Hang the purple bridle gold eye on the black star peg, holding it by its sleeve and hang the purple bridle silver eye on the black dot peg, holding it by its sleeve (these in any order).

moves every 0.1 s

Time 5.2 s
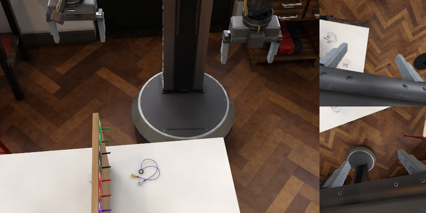C552 R445684452500600500400500497110e418614508 L554689438500600500600500503110e586618494

hold
B504500496
B515500484
B529499469
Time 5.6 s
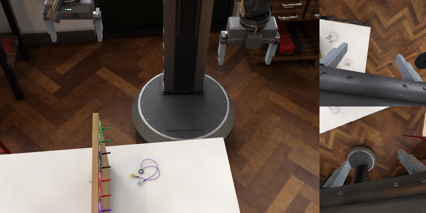C552 R442683452500600499400500500110e417614508 L551688434500600499600500500110e585618490

R498502496 L497502496 B542498454
R496504495 B552497444
B559497438
L498500499 B562496435
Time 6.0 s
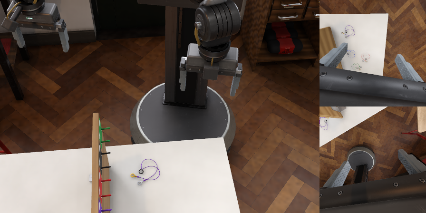C552 R418684445500600500401500517110e405614505 L523689409500600500599500483110e568618463

B560496435
B553497442
B545498453
B533499466
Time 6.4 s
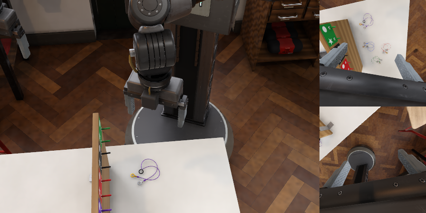C552 R396685443500600500405500532110e392614505 L493689391500600500595500468110e545618435

B519499480
R504497502 L505498503
hold
hold
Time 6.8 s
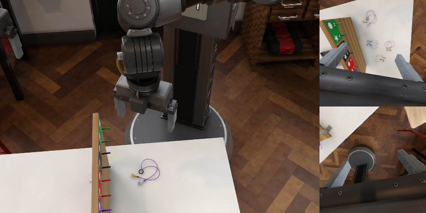C552 R394684443500600500406500534110e389614505 L490689389500600500594500466110e540618430

hold
hold
R498502498
L500500500
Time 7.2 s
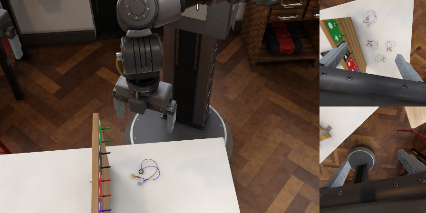C552 R393684443500600500406500534110e389614505 L490689389500600500594500466110e540618430

hold
hold
hold
L499503500500504500496
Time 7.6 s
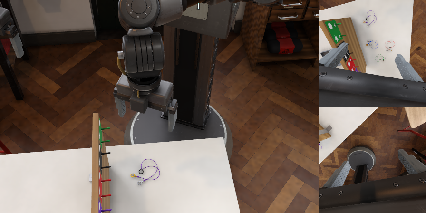C552 R394684443500600500406500534110e389614505 L490689389500600500594500466110e540618430

L499506500500510501485
L500510502500519501500
L501514502500528502470
L500519503500536502500
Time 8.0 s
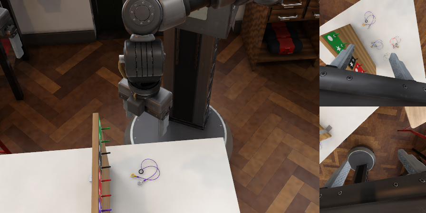C552 R394684443500600500406500534110e389614505 L490694390498600500579502439078e543618428

L499523503500543503480
L499525503500546503500e510501495
L500525503499546503480e509502495
L500524504498546503500e509507491
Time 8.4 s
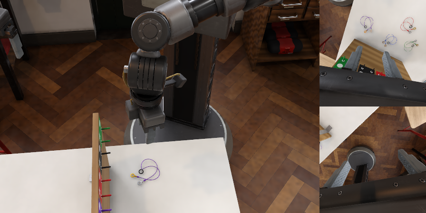C552 R394684443500600500406500534110e389614505 L489704391495600502527503404044e546619426

L499524504498546504482e509512488
L499525504498547504500e509513488
L499526503497547504490e507513489
L499525503497546504500e507513489
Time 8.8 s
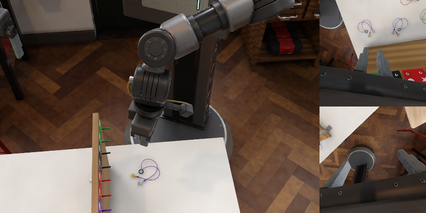C552 R394684443500600500406500534110e389614505 L489714392491600503462499408020e550624421

L500524504496546504500e507514489
L499524504496547505500e506516489
L500525504496547505500e506515490
L499524503495546505500e505517490
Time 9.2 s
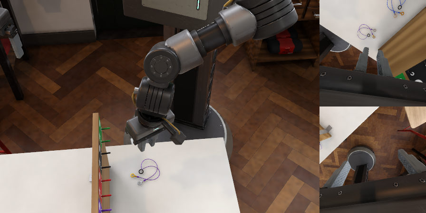C552 R394684443500600500406500534110e389614505 L489724394487599505414491450020e552630417

L500525504494546505497e504516491
L499525504494546505500e504518490
L499524504493546505500e504517491
L499525504493546505500e505520490
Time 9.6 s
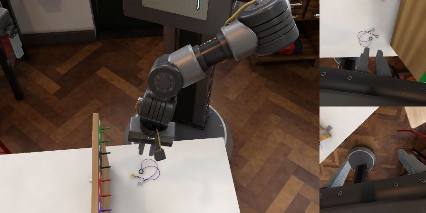C552 R394684443500600500406500534110e389614505 L488733395484599505401484505017e554637413

L500525504493546505500e504518492
L499525503493546506500e504519492
L499524503492546506500e505520492
L499524504491546506500e505521492
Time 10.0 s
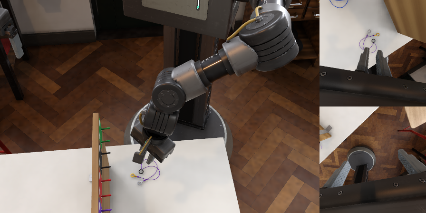C552 R394684443500600500406500534110e389614505 L488744397480598507432481571017e555645409

L500524504491546506500e504520493
L500525504491546506500e503519494
L499525503490545506500e504522494
L498525503490543507500e502521495
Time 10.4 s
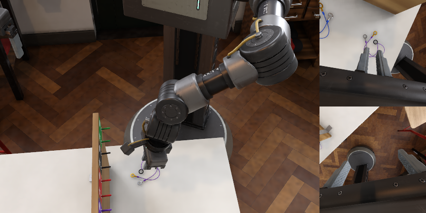C552 R394684443500600500406500534110e389614505 L487755398477597508490490599017e556653407

L496525503491539506500e499522496
L492523502493531505500e493519498
L488522501495523503500e487519500
L486518499497514502500
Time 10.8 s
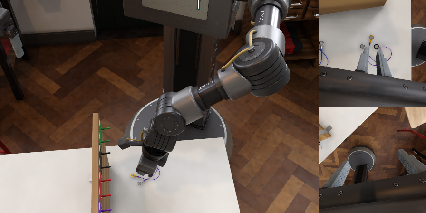C552 R394684443500600500406500534110e389614505 L484764399475596510530499595017e554661406

L486515500498506501500
L490510499
L494506500
L497502499
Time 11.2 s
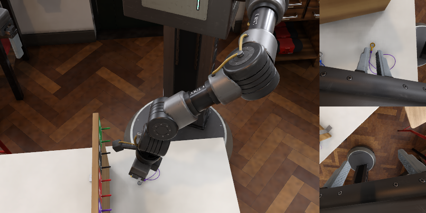C552 R394684443500600500406500534110e389614505 L480768399474596509533500594017e549666407

hold
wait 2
L500500500
L499502501
L497503501500500499500
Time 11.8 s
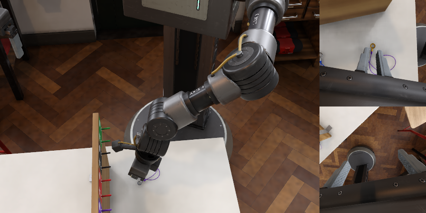C552 R394684443500600500406500534110e389614505 L480768399474596509533500595017e548666407

L496504501499499498500
L496504501
L496504501500499499500
L497503500500499499500
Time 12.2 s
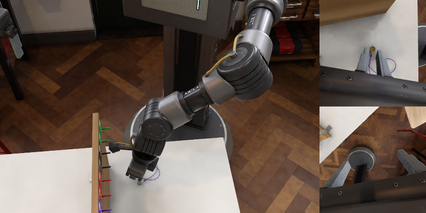C552 R393684443500600500406500534110e389614505 L478770399476597508532500595017e545667408

L497503500499499498500
L497504501
L497504501
L499504500500499500500e501507499
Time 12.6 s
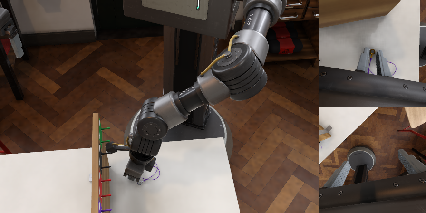C552 R394684443500600500406500534110e389614505 L477771399478597507531500595017e543668408

L500504499e503509498
L501504500e503509499
L501504500
L500500500
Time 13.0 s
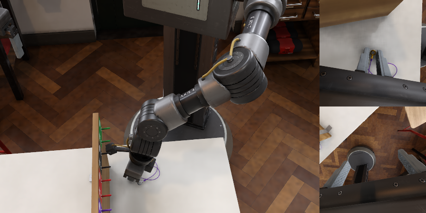C552 R394684443500600500406500534110e389615505 L477772399477597507530500595017e544671408

hold
hold
hold
hold
hold
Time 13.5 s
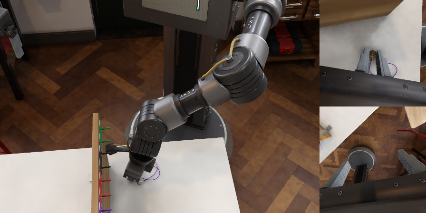C552 R394684443500600500406500534110e389614505 L477772399477597507530500595017e544671408

L503500499499500498500
L505500499499500496500
L508501498498500493500
L509501497497500491500
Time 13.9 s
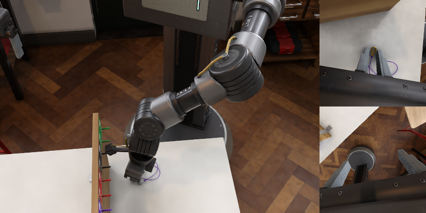C552 R394684443500600500406500534110e389614505 L479772399484599505530500595017e541670409

L508501497497500492500
L506501498498500495483
hold
hold
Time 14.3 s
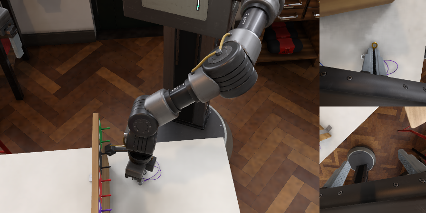C552 R394684443500600500406500534110e389614505 L481773398490599503530500595003e538669410

hold
hold
hold
L502498500
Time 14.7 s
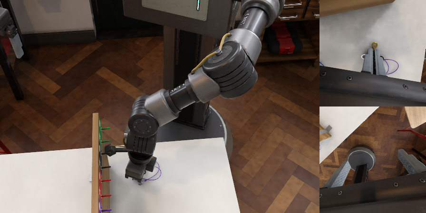C552 R394684443500600500406500534110e389614505 L481773398490599503530500595003e538669410

L504494500
L506488499500499502500
L508482497500498506500
L508477494500497513500
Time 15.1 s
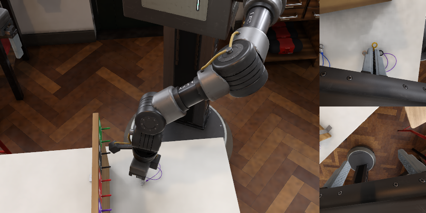C552 R393684443500600500406500534110e389614505 L483767397485599502528502596003e543665409

L508473491500495519500
L506471487500493525500
L504471484501492529500
L501469483501492532500
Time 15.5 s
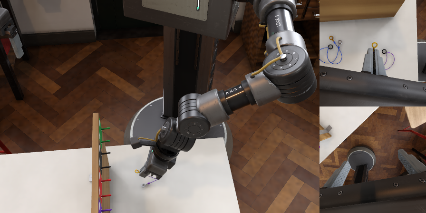C552 R394684443500600500406500534110e389615505 L485756392452587499516510598003e570665403

L498468483502492532500
L494466483502493533500
L491464482503493534500
L488462483504494534500
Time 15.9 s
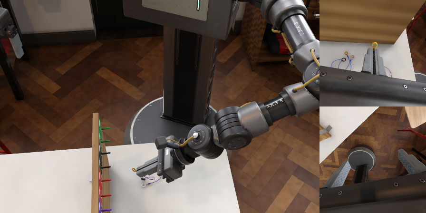C552 R394684443500600500406500534110e389615505 L483741385419558495501511599003e594676405

L486461483504494534500
L485462484504495533500
L485464484504496531500
L485470487504498527500
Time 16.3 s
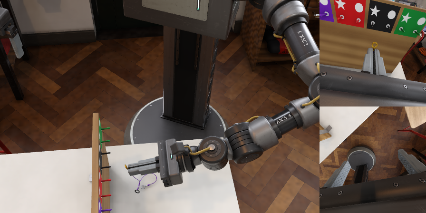C552 R394684443500600500406500534110e389614505 L477726378402519491492503600003e601690408

L485477490503498521500
L486487493502499514500
L487494496501499508500
L490499499500500503500
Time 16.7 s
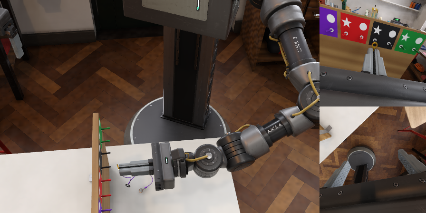C552 R394684443500600500406500534110e389614505 L472721375401502490490499600003e596699408

L494500500
hold
hold
hold
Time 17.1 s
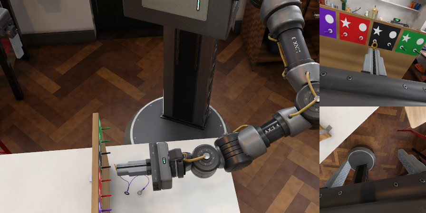C552 R394684443500600500406500534110e389614505 L471721375401502490490500600003e595700408

hold
hold
L498500501
L497500501e496496499
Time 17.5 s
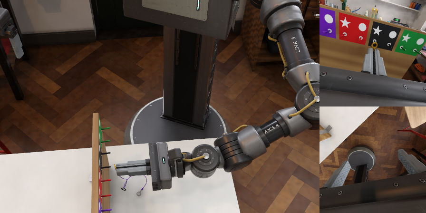C552 R394684443500600500406500534110e389614505 L470721376400502490490500600003e595700408

L496500501e494498499
L495500500
L494501500
L493500499
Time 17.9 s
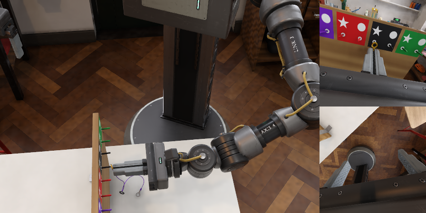C552 R394684443500600500406500534110e389614505 L468722376400502490490500600003e593699408

L492501499
L491501500
L491501500
L491501500
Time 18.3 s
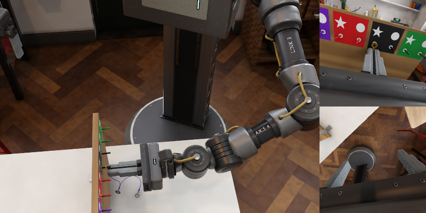C552 R394684443500600500406500534110e389614505 L465722375400502490490500600003e589700408

L493501500
L496501499
hold
L500500500
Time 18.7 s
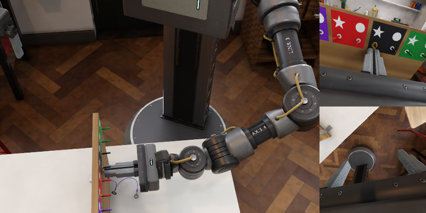C552 R394684443500600500406500534110e389614505 L463722375401502490490500600003e587700407

hold
hold
hold
hold
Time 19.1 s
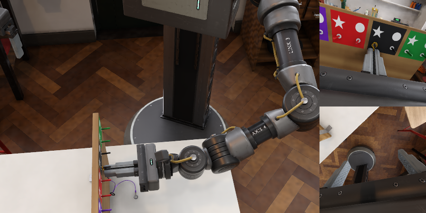C552 R394684443500600500406500534110e389614505 L463722375400502490490500600003e587700407

hold
hold
hold
L500500500500500500510
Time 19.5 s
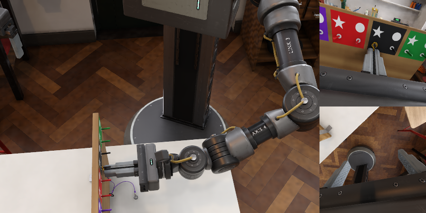C552 R394684443500600500406500534110e389614505 L463722375400502490490500600003e587700407

hold
hold
hold
hold
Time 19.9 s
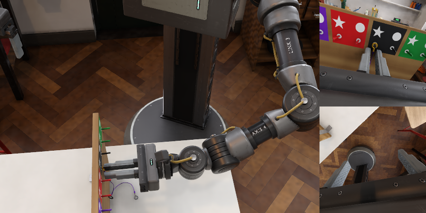C552 R394684443500600500406500534110e389614505 L463722375401502490490500600013e587700407

hold
hold
hold
hold
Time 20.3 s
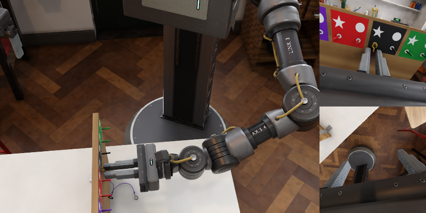C552 R394684443500600500406500534110e389614505 L463722375400502490490500600013e587700407

hold
L503499501
L508498501
L516498501
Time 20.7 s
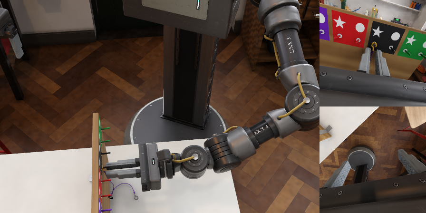C552 R393684443500600500406500534110e389614505 L465722375401502490490500600013e589700407

L522498502501500500500
L525500503504500498500
L524503504509500496500
L520508504516499491500
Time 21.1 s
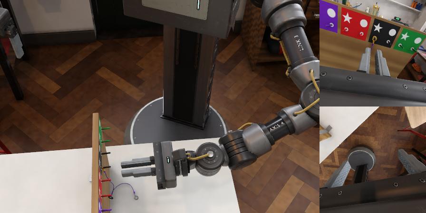C552 R394684443500600500406500534110e389614505 L475723377401507490490491599013e598698409

L515514504523498488503
L510519504530495484500e506479497
L507524506534493482500e499478495
L506524506534490480500
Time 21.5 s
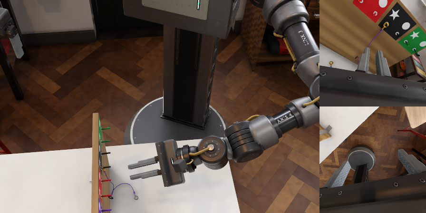C552 R394684443500600500406500534110e389614505 L479731378406532491476455586016e601691408

L506526506534488480500
L506524505533486480500
L507525506532484480500
L508524506530481479500
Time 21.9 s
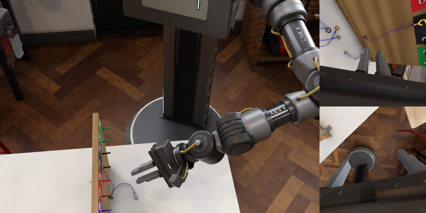C552 R394684443500600500406500534110e389614505 L482741381420560494446433551016e596685406

L508524506528479479503
L508522506526477479500
L508523506525475478500e463486494
L508523506522473478500e461488496
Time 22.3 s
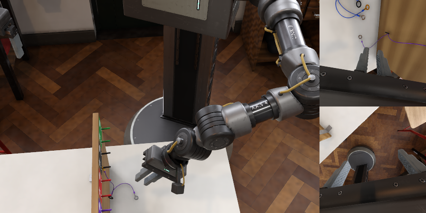C552 R394684443500600500406500534110e389614505 L485751383443582498418443504019e584680403

L506522505519474479500e459492498
L502522505515477482500
L497522504511481485500
L491520503507488490500
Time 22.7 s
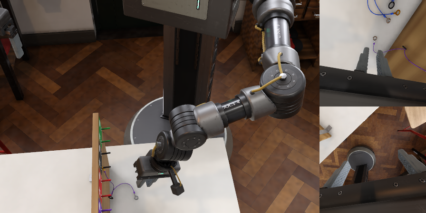C552 R394684443500600500406500534110e389614505 L485760385464593501411466469019e568679403

L489517501504493495500
L490512500501497498500
L494507500
hold
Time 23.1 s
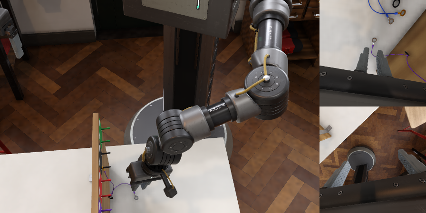C552 R394684443500600500406500534110e389614505 L482764385466594502412469465019e560681404

L499501500
hold
hold
hold
L500502500500500498500
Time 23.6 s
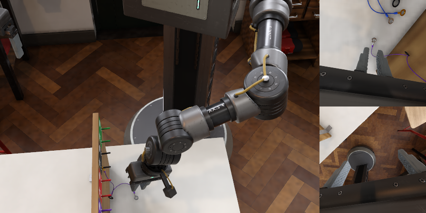C552 R394684443500600500406500534110e389614505 L481764385466594501412469465019e560681404

L498504500501500494497
L496509500501500490500
L493512500502499486500
L494515501501499485500
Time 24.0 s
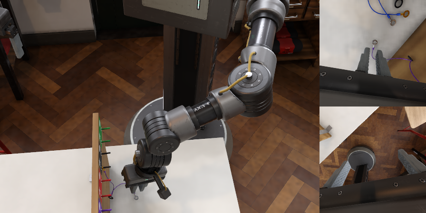C552 R394684443500600500406500534110e389614505 L480768385478598503409481464016e548681407

L494513501501499487500
L497510501500500491500
L499507500500500495500
L501504500
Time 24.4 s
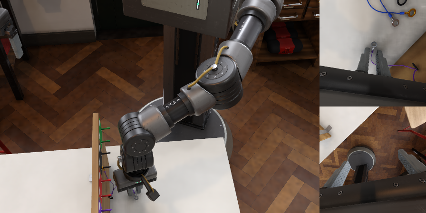C552 R393684443500600500406500534110e389614505 L478772385492600504407494464016e533682413

L500503500
hold
hold
hold
L500501500500500500484
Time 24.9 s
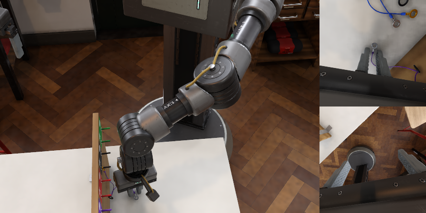C552 R394684443500600500406500534110e389614505 L479772385492600504407494463016e533683413

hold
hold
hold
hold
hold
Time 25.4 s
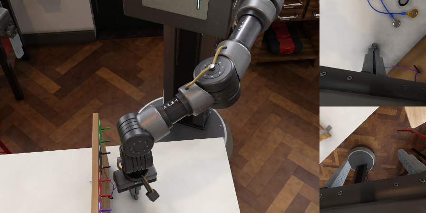C552 R394684443500600500406500534110e389614505 L479773385492600504407494464003e533683413

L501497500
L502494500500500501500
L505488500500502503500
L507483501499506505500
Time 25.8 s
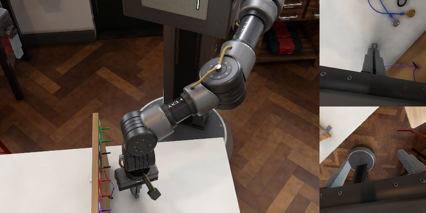C552 R393684443500600500406500534110e389614505 L480769385490599504407492465003e536681411

L507478501497511510500
L505475502495516515500
L504474502493520520500
L502473503491524523500
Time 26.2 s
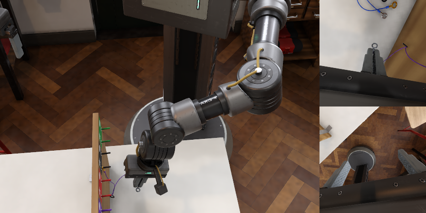C552 R394684443500600500406500534110e389614505 L482760386469595500405469489003e556677405

L501473502488525525500
L500472502485525525500e560502496
L498471503483524525500e555505500
L496470503481523525500e549508503
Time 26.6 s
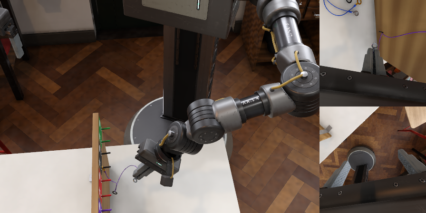C552 R394684443500600500406500534110e389614505 L481748387439579497424442530003e580677403

L494470502479521525500
L492468501477519524500
L492468501476517524500
L491467501474515524500
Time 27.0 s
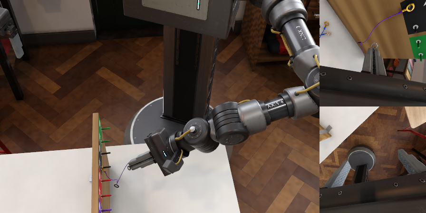C552 R394684443500600500406500534110e389614505 L478735387416553495457438566003e595682405

L491467501473513523500
L491469501474510522500
L490474500477507519500
L489482500482505515500
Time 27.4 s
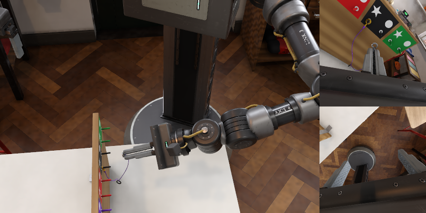C552 R394684443500600500406500534110e389614505 L474723388404526493482457588003e601690408

L488489499488503510500
L488495499494502505500
L491498500
L494500500
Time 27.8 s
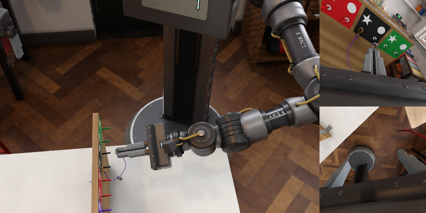C552 R394684443500600500406500534110e389614505 L470721387402519493487463592003e598693408

hold
hold
hold
L500500500
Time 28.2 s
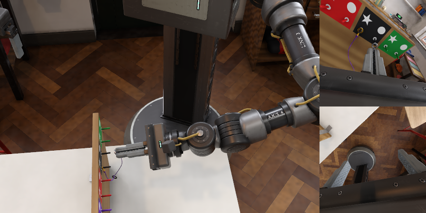C552 R394684443500600500406500534110e389614505 L470721387402519493487463592003e598693408

hold
hold
L499500500
L497500500
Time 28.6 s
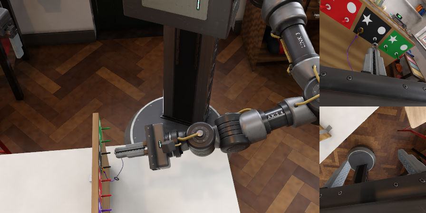C552 R394684443500600500406500534110e389614505 L470721387402519493487463592003e598693408

L495500500e494497498
L494500500
L493500499
L493501499
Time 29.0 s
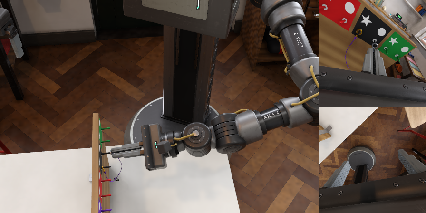C552 R394684443500600500406500534110e389614505 L467721387402519493487463592003e595693407

L492501499
L492501499
L491501499
L492501499
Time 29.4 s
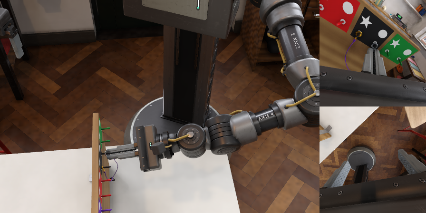C552 R394684443500600500406500534110e389614505 L464722387402519493487463592003e592693406

L493501500
L496500500
hold
hold
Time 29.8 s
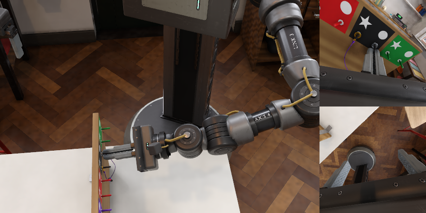C552 R394684443500600500406500534110e389614505 L462722387402519493487463592003e590694406

L500500500500500500510
hold
hold
hold
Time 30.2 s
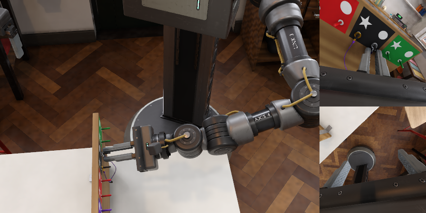C552 R394684443500600500406500534110e389614505 L462722387402519493487463592013e590694406

hold
L503499501
L507499501500500500506
L515498501
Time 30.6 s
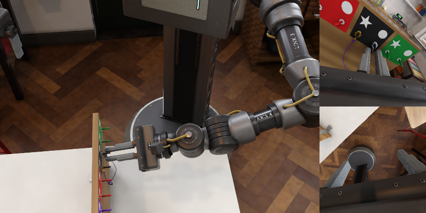C552 R394684443500600500406500534110e389614505 L464722387402519493486463592018e591693406

L523497502500500501528
L532495503
L538495504500500500525
L541494504
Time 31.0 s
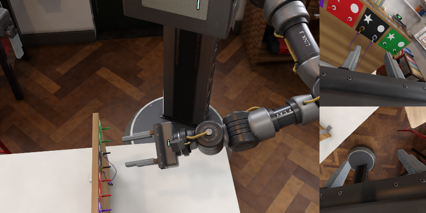C552 R394684443500600500406500534110e389614505 L477720388402519493486463592058e603692409

L540494504500500500505
L532495504e529490510
L521497503e519493507
L510499501
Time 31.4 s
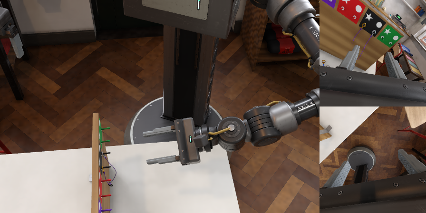C552 R394684443500600500406500534110e389614505 L489718389402518493486463592060e615689413

L503500500
L500500500
hold
hold
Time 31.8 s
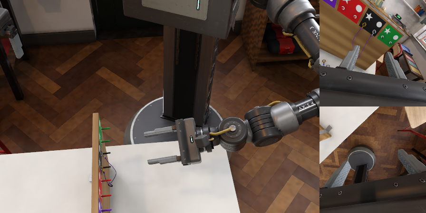C552 R394684443500600500406500534110e389614505 L489718389402518493486463592060e616689413

hold
hold
hold
hold
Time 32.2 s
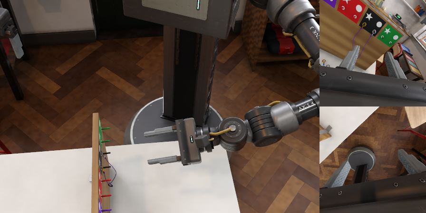C552 R394684443500600500406500534110e389614505 L489718389402518493486463592060e616689413

hold
hold
hold
hold
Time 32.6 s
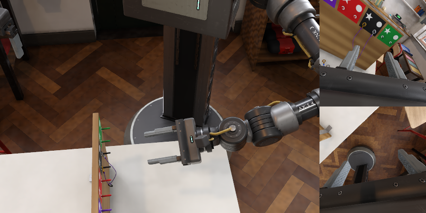C552 R394684443500600500406500534110e389614505 L489718389402518493486463592060e616689413

done
